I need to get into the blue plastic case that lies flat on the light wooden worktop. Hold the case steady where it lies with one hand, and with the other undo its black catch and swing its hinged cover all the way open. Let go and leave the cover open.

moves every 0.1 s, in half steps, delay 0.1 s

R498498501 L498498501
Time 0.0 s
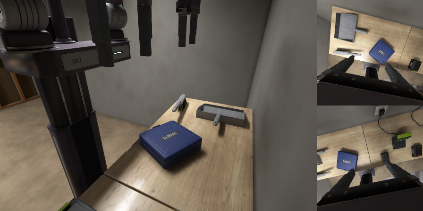C525 R489512330500600500454500411110e437423361 L530514416500600500454500411110e479422446

R498502501 L498502501
R497512502e500512500 L497512502e500512500
R497524502e500526500 L497524502e500526500
R498534501e500538500 L498534501e500538500
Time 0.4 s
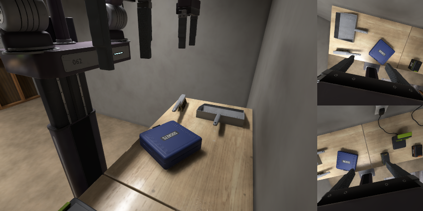C525 R488514330500600500454500411110e437424361 L530516416500600500454500411110e479423446

R498542501e502542499 L498542501e502542499
R498550501e503544498 L498550501e503544498
R499548503e502544499 L498548501e503544498
R499542503e500542500 L498542501e500542500
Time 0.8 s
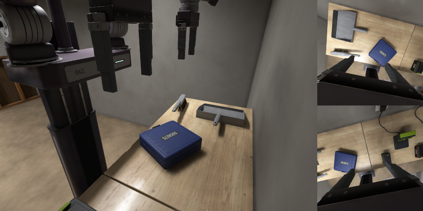C525 R488524330500600500454500411110e437433361 L530526416500600500454500411110e479432445

R498538501e500542500 L498540501e500542500
R497538502e500542500 L497540502e500542500
R497540502e500542500 L497540502e500542500
R498538501e500542500 L498536501e500542500
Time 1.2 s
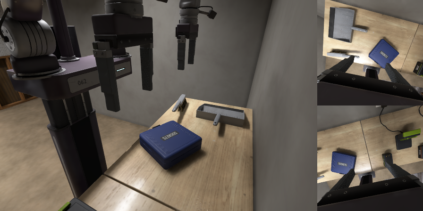C525 R488533330500600500454500411110e437442361 L530535416500600500454500411110e479441445

R498538501e500542500 L498536501e500542500
R498540501e502542499 L498540501e500542500
R498540501e500542500 L498540501e500542500
R498540501e500542500 L498540501e500542500
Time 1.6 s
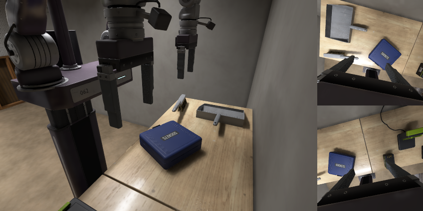C525 R488542330500600500454500411110e437451361 L530544416500600500454500411110e479450445

R498540501e500542500 L498540501e500542500
R498538501e500542500 L498540501e500542500
R498536501e500542500 L498536501e500542500
R498528501e497540502 L498528501e497540502
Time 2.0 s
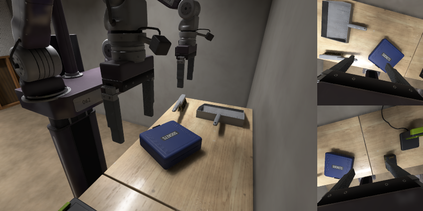C525 R489551330500600500454500411110e437460361 L530553416500600500454500411110e479459445

R498518501e498528501 L498518501e497528502
R497506502
hold
hold
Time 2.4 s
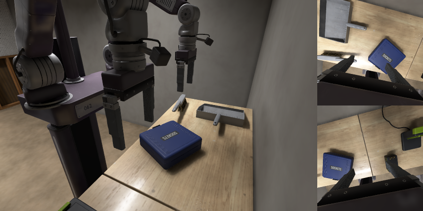C525 R488554330500600500454500411110e437466361 L530556416500600500454500411110e479465446

hold
hold
R501502525502504503490 L498504492498504501500
R503506552506506506472 L496510481495506503500
R505512576508510509500 L497518471492510507500
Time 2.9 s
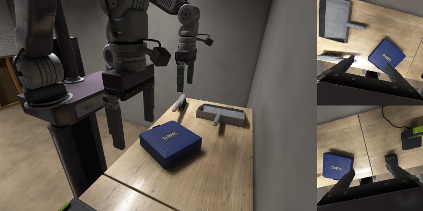C525 R489555333498600501452500412090e438465363 L530557414499600499453499412110e480465445

R507514591509512511482 L499524466491512508496
R507518600512514512500 L499528463489514509500
R506520601512514512482 L498530464488514507494
R506522601512514512500 L497534467488514507500
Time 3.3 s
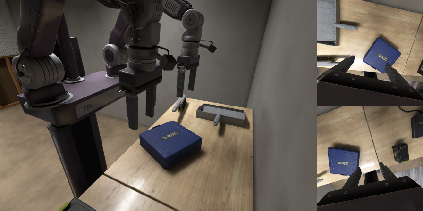C525 R491559353491599508444502417050e442467368 L530562407492599493445490417104e485469441

R505524599512514512482 L496536470489514509500
R506526598513514511500 L497538474491514508500
R506530598513514511482 L498538476490512506497
R507534595512514512500 L499540478488512507500
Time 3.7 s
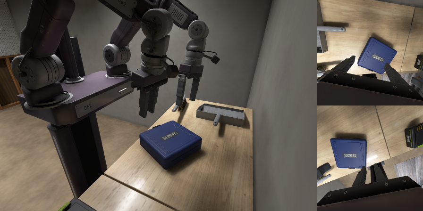C525 R492564374483597517436502423014e449470373 L529571400485598487438481424101e491475438

R506538594512514512491 L498542480489514509500
R508544593513514511500 L497544483489514509500
R506550589513514511500 L498544485489514509500
R505558583513514511500 L499544487490514506500
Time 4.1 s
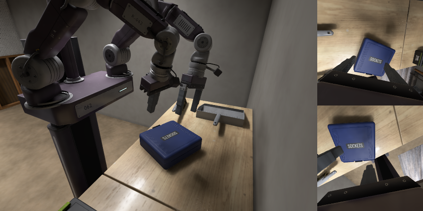C525 R494572391477594525429502429000e455475377 L529579396478596482433472432101e496481436

R505562576513514511500 L497544488490512506500
R505562564511512510500 L497540490491510508500
R503560549510512508500 L496534493492510507500
R501550534507510505500 L498526497495508503500
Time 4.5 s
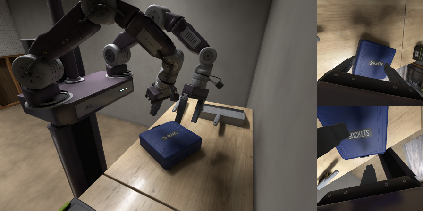C525 R495585407471589535423500436000e464485382 L529588394471593477429463441101e502490435

R502534520506506503500 L496518498497506502500
R500516507 L496508498
R497506502502502499500
hold
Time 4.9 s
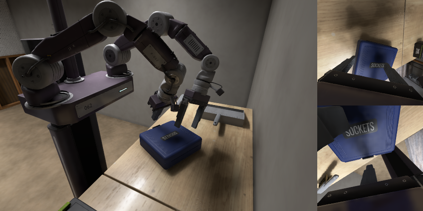C525 R496593413470587540420500440000e468492383 L529593393467591476427459445101e505494434

hold
hold
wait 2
R497496499 L496498500
hold
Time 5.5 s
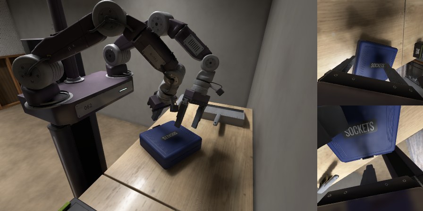C525 R495593413470587540420500440000e468492383 L529593393467591476427460445101e505494434

hold
hold
R500512496 L498522501
R501522495 L497546499497500499500
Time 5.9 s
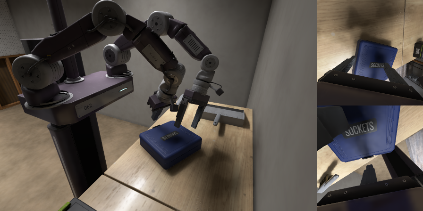C525 R495593413470587540420500440000e468492383 L529593393467591476427460445101e505494434

R501526495 L496552498
R501522495 L495542496500500500500
R500518496 L494528497
R498514497 L492518498
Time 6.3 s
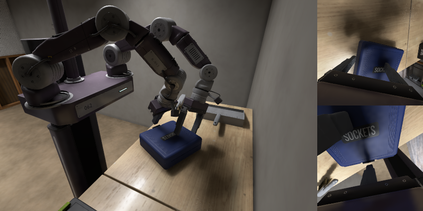C525 R496598412470587540420500440000e470495383 L529603393467591475427459446101e507500433

R499508498 L494512497
R499504498 L495508499500500500494
R502504496 L497506499
R505504493 L500508500
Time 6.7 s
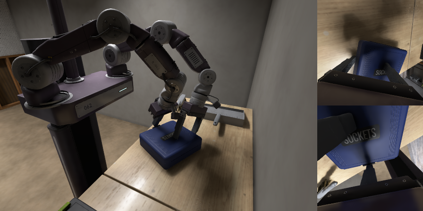C525 R496600411470587540420500440000e471497382 L528606392467591475427459446098e508502432

R506504490
R507504489
R506504490
hold
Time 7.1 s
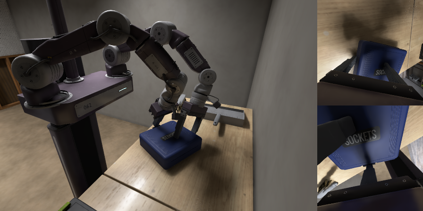C525 R497600410470586540420500440000e471498382 L528606392467591475427458446097e508503432

hold
R501508497 L497510499
R497510502 L498512497
R494512506 L500512496
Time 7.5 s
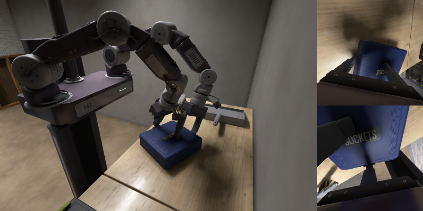C525 R497600410470586540420500440000e471498382 L528606392466591475427458446096e508503432

R490512511
R484512516
R478514522
R480520521489500493500
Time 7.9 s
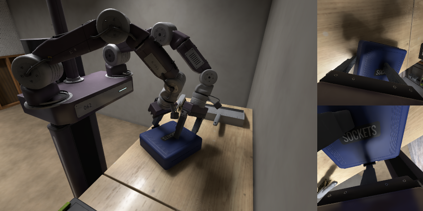C525 R496600412471587540420500440000e470497383 L528606392466590475427457446097e508504432

R482526520478500485500 L497512499502500496500
R486530513472500479500
R491532505471500478500 L497512502
R497530499468500477500 L495512503
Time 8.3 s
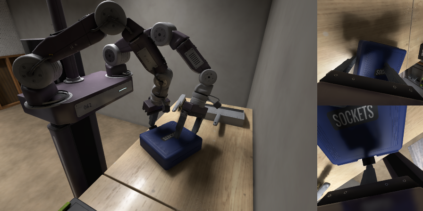C525 R492605417481595526419500441000e467491391 L528606392466590474427457446096e508504432

R498524501469498479500
R496514505472498479500
R495508503474500480500 L496508500504502495504
R496496500482500485500 L497496502
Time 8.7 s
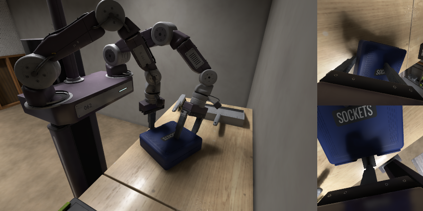C525 R491610417496600504420500440000e462489401 L528606392466590474428457446096e508503432

R496484498490500492510 L499480505502502496489
R491476493493500495500 L505460520499500498500
R483476487491500493533 L508452542498500501461
R480480482490500492500 L508462558497500506500
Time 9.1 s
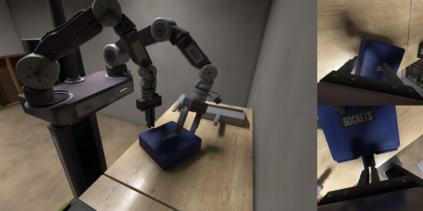C525 R491606417503600496420500440023e458485405 L529601395466591474427458446071e507499434

R479484480489500493522 L509476567494500510470
R479490475489500493500 L508492569494500510500
R478494474489500493523 L505506569493500509490
R478496471489500493500 L500524563492502510500
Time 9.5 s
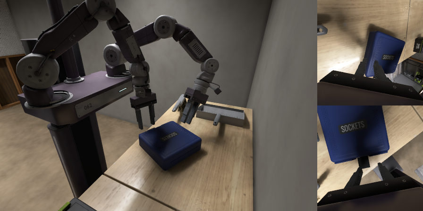C525 R486603411509599488420500440079e453480406 L531597412460586469431450449018e511498446

R478498471490500492500 L495536554494502510500
R484500472491502493500 L489544537496500509500
R489500474493502495500 L483546519497500506500
R495500480494500497500 L485540506
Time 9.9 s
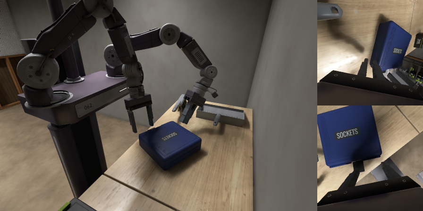C525 R483603406514597482420500440078e451478406 L530605420454582466434443451018e515504451

R498500485495500496500 L488526500
L495512499
hold
hold
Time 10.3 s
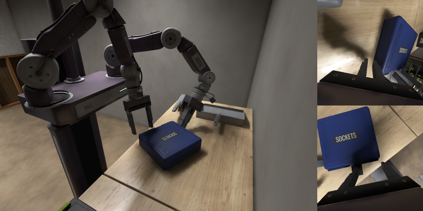C525 R483604404516597480420500440078e451478406 L529610420454582466434443452018e516508451

L497498499
R499500498 L496500498
R500506488 L490502492
R501510481498500501500 L486504487
R502508483 L488504488
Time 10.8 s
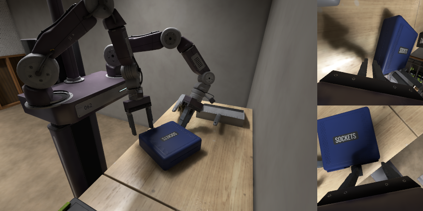C525 R483605402515597479420500440078e453479406 L527611419454582466434443451018e516508450

R503506489 L490502492
L493500495
L494498497
hold
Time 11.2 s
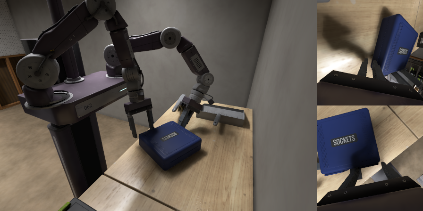C525 R484606401515597479420499440078e454480405 L526611418454582466434443451018e516508450

hold
hold
R497498499502500499497
hold
R499498498500500500500
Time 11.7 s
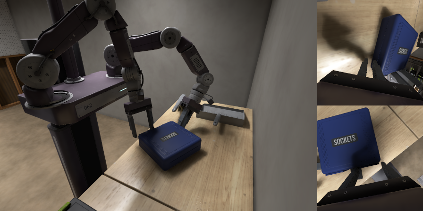C525 R484606401515597479420500440078e454480405 L526611418454582466434443452018e516508450

R499500498500500500497
hold
R496500498500500500497
hold
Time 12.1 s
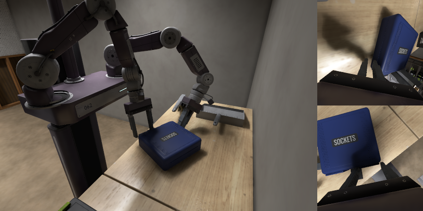C525 R484606401515597479420500440070e454480405 L526611418454582466434443452018e516508450

R497498499500500500497
hold
R497498499500500500497
hold
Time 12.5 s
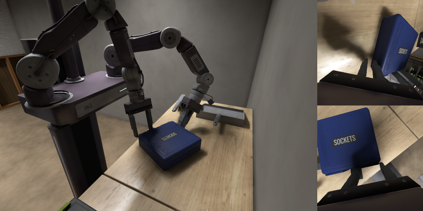C525 R484606401515597479420500440064e454480405 L526611418454582466434443451018e516508450

R497498499500500500497
hold
R497500499499500498497
hold
hold
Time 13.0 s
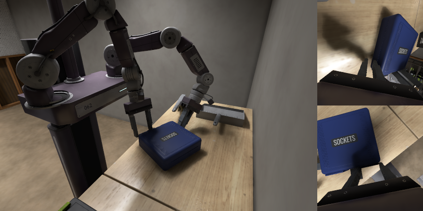C525 R484606401515597479420500440064e454480405 L526611418454582466434443451018e516508450

hold
hold
R499486498
R501470497500500500497
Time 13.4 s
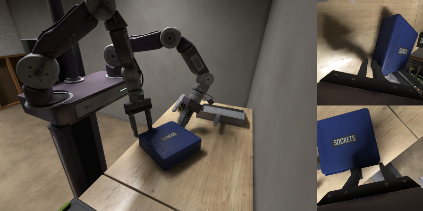C525 R484605401515597479420500440064e454480405 L526611418454582466434443451018e516508450

R501452495497498499500
R504440491496500498500
R508436486496500498500
R510440482496500498500 L497496499
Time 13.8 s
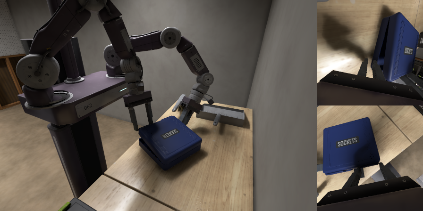C525 R485595399516596478420500440064e448474402 L526611418454582466434443451018e516508450

R510452482 L502484503
R508464486 L506470506
R506474490497500499500 L493468495
R502482492 L477478484
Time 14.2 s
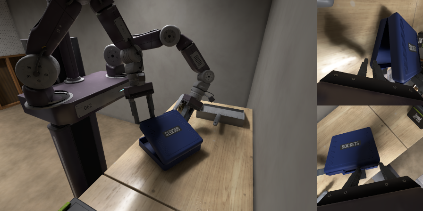C525 R487586396517596477420500440064e443468397 L527607418454582466434443451018e515506450

R500486493 L474502483
R500488493499500498500 L480524486
R501488495 L488524491
R503488494497500499500 L494512497500500500497
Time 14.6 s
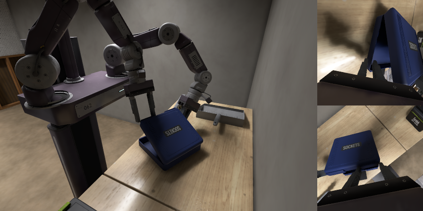C525 R488583395518596476420500440064e441467396 L522609415454582466434443451018e514504448

R504484491
R505480488
R509470481497500499500 L497498499500500500497
R516460472496500498500
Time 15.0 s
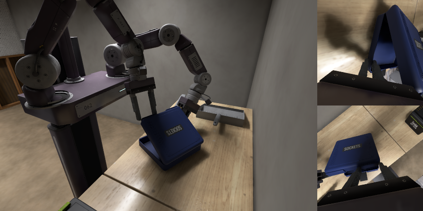C525 R490578392518595475420500440064e439465394 L522610415454582466434442451012e515505448

R525450460496500498500 L497500499500500500497
R533446450496500498500
R540450442495500499500 L500502500501500497497
R543456438494500497500
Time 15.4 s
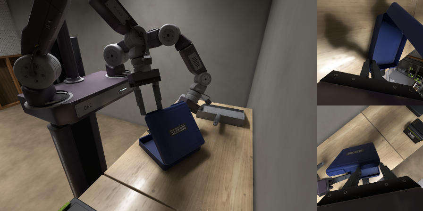C525 R496569384520595474420500440064e437463390 L522610415454582466434442451009e515505448

R541466439494500497500
R540472442494500497500 L500502500500500500500
R533478450
R525484460495500499500
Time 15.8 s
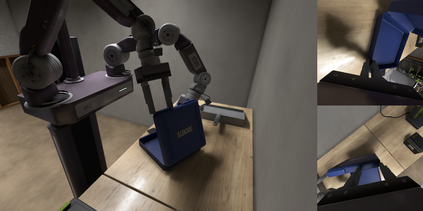C525 R505562372521594472420501440064e438463385 L522610415454582466434443451009e514504448

R518490471
R509492481
R504496491
hold
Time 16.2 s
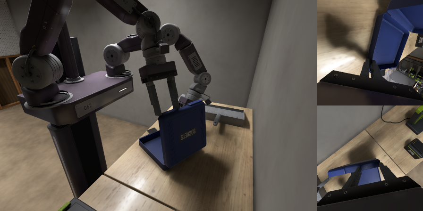C525 R509560366522593470420500441064e440464383 L522610415454582466434443451009e514504448

hold
R497498499500498500514
R497498499
hold
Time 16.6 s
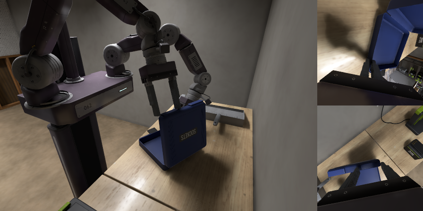C525 R509560366522593470420500440078e440464383 L522610415454582466434443451009e514504447

hold
R498500504
R489500513
R478502522499500498497
R466512529
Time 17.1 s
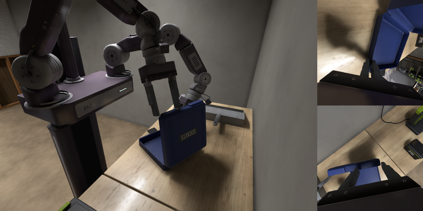C525 R509560367522593470420500440078e439464383 L522610415454582466434443451009e514504448

R459526529496500498497
R464542514494502497500
R473552497493502495497
R482554481491500493500
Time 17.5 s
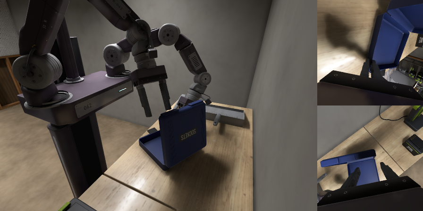C525 R501567372524591466419500441069e438463386 L522610415454582466434443451009e514504447

R490552471491500493497
R501548462491500493500
R510540457491500493497
R516528456491500493500
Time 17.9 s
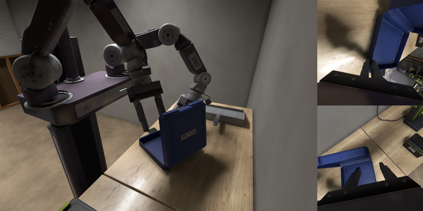C525 R500578365528587461420499440063e445467386 L522610415454582466434443451009e514504448

R519518461494502494497
R519510468
R515504478499500498497
R507498489
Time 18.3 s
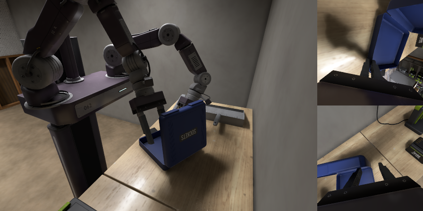C525 R503582358530585458419500441060e449470384 L522610415454582466434443451009e514504448

R500498496497500499497
hold
R498498501500500500497
hold
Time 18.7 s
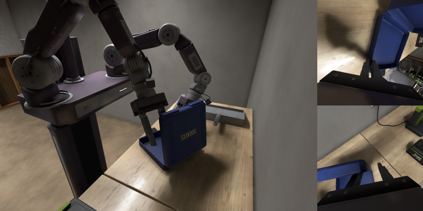C525 R504582356531585457419499441054e450471384 L522610415454582466434443451009e514504448

R500498500500500500497
hold
R498500501500500500497
hold
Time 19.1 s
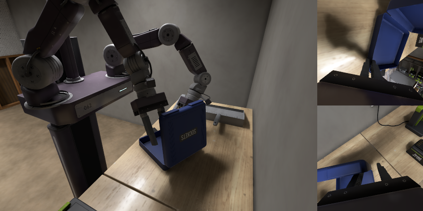C525 R504582356531585457419499441048e450471383 L522610415454582466434443451009e514504448

R497498499499500498497
hold
R500498500500500500497
hold
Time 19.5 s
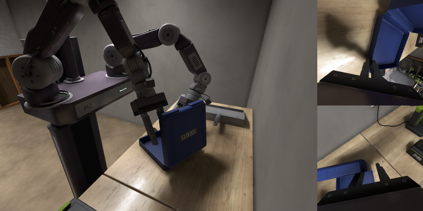C525 R504582356531585457419499441039e450471384 L522610415454582466434443451009e514504448

R497500499500500500497
hold
R498498501500500500497
hold
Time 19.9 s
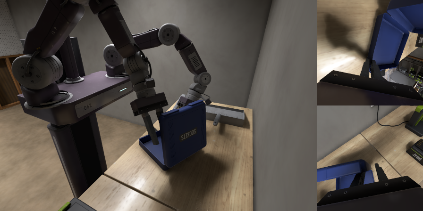C525 R504582356531585457419499441036e450471384 L522610415454582466434443451009e514504448

R500498500500500500497
hold
R497500499500500500497
hold
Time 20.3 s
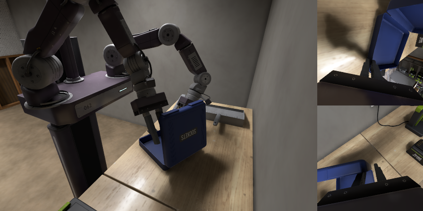C525 R504582356531585457419499441027e450471384 L522610415454582466434443451009e514504448

R498500501500500500497
hold
R500498500500500500497
hold
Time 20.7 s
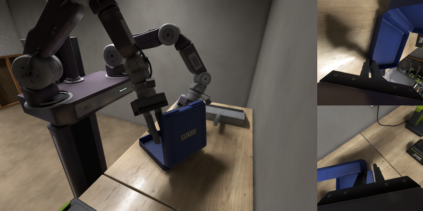C525 R504582356531585457419499441021e450471384 L522610415454582466434443451009e514504448

R497498499502500499497
hold
R497500499500500500497
hold
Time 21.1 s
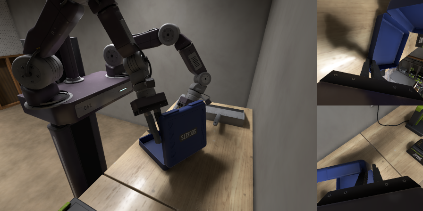C525 R504582356531585457419500441018e449470383 L522610415454582466434443451009e514504448

R498498501500500500497
hold
R500498500500500500497
hold
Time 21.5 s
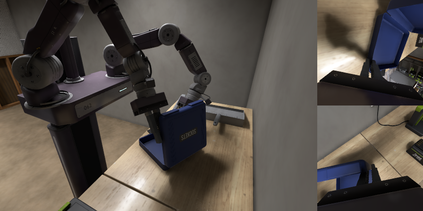C525 R504582356531585457419500441012e449470383 L522610415454582466434443451009e514504448

R497500499500500500497
hold
hold
R497500499
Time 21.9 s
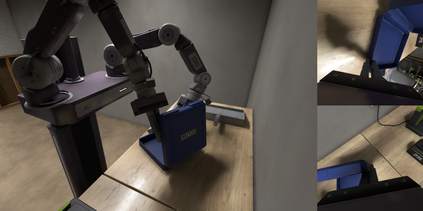C525 R505582356531585457419500441003e450470383 L522610415454582466434443451009e514504448

hold
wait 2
R504500491
R513500479497500499500
R523502464
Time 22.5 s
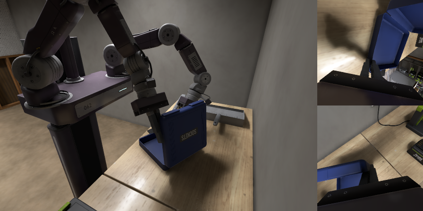C525 R506582355531585458419500441003e450471382 L522610415454582466434443451009e514504447

R530508452
R532516449497500499500
R531524450495500499500
R530532452 L498502501
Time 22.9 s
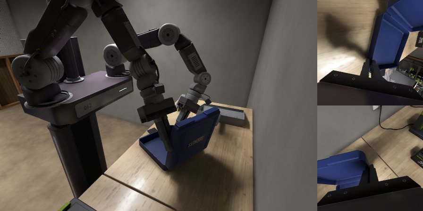C525 R513585345532584457419500441003e455475377 L522610415454582466434443451009e514504448

R528538456
R524546463497500499500
R520550470
R515552478
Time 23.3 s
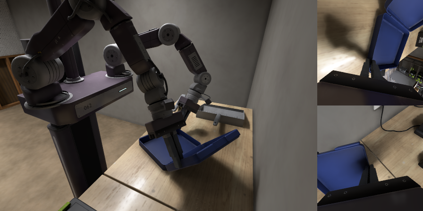C525 R518592337532584456419500442003e460481373 L522610415454582466434443452009e514504448

R510550485497498499500
R507546491
R503538498
R501528502
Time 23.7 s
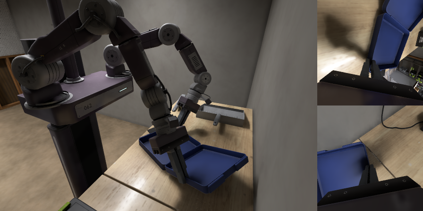C525 R521603334532583455419500442003e467492370 L522610415454582466433443452009e514504448

R499520503
R499512505
R499504505
hold
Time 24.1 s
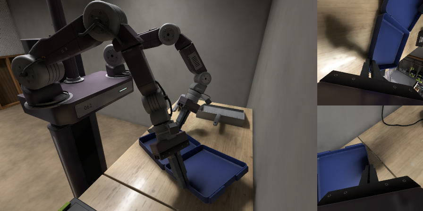C525 R521606333532583455419500442003e468494370 L522610415454582466433443452009e514504448

hold
R499500505500498500527 L498502497500498500520
hold
hold
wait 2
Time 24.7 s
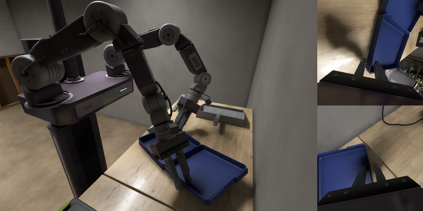C525 R521607334532583455419500442030e468494370 L522610415454582466434443451029e514504447

hold
R495486503501498502500 L502490503
R491468508505498504500 L511476510
R481448516509500507509 L519458517
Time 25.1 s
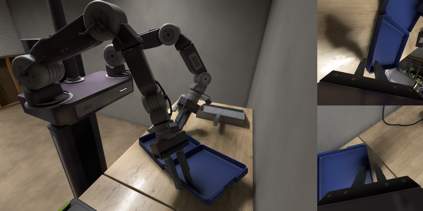C525 R521606334532583455419500441030e468493370 L523610415454582466434443451029e514504448

R469430523511502507500 L524444521
R457422530513500511529 L528432523500500500525
R451422531516500511500 L528428523
R448430530515500510514 L526432520500500500540
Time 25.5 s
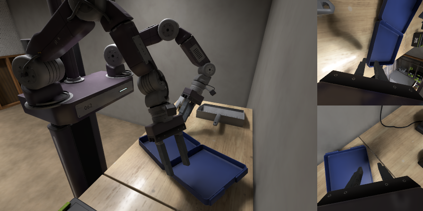C525 R514590340527589463419500441059e456476372 L529596420454582466434443451029e513497452

R451442527513500511500 L521440516500500500532
R457456521511500510507 L516452511500500500512
R465468516509500507500 L511464507
R477480509505502504500 L506476506
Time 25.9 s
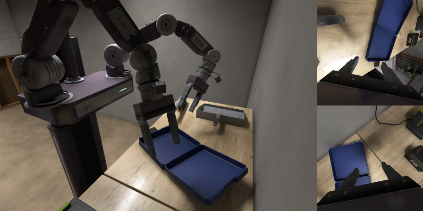C525 R505578345522593471420500440080e446468373 L534585423455582466434443451080e511494454

hold
R497498502501500502500
hold
R497500499
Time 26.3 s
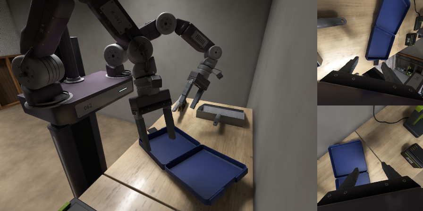C525 R503576346520594472419500441080e445467373 L534583424455582466434443451080e511494455

hold
L497498499
hold
hold
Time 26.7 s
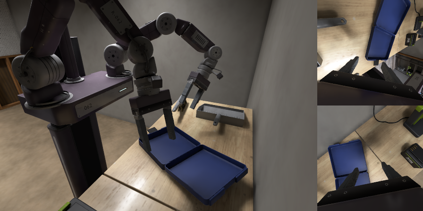C525 R503576346520594472419500441080e445467373 L534583424455582466434443451080e511493455

hold
hold
hold
hold
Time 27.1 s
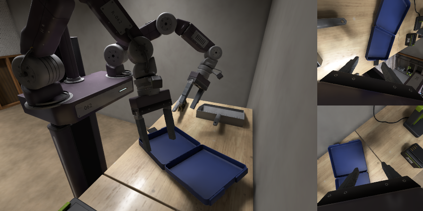C525 R503576346520594472419499441080e445468373 L534583424454582466434443451080e511494455

done
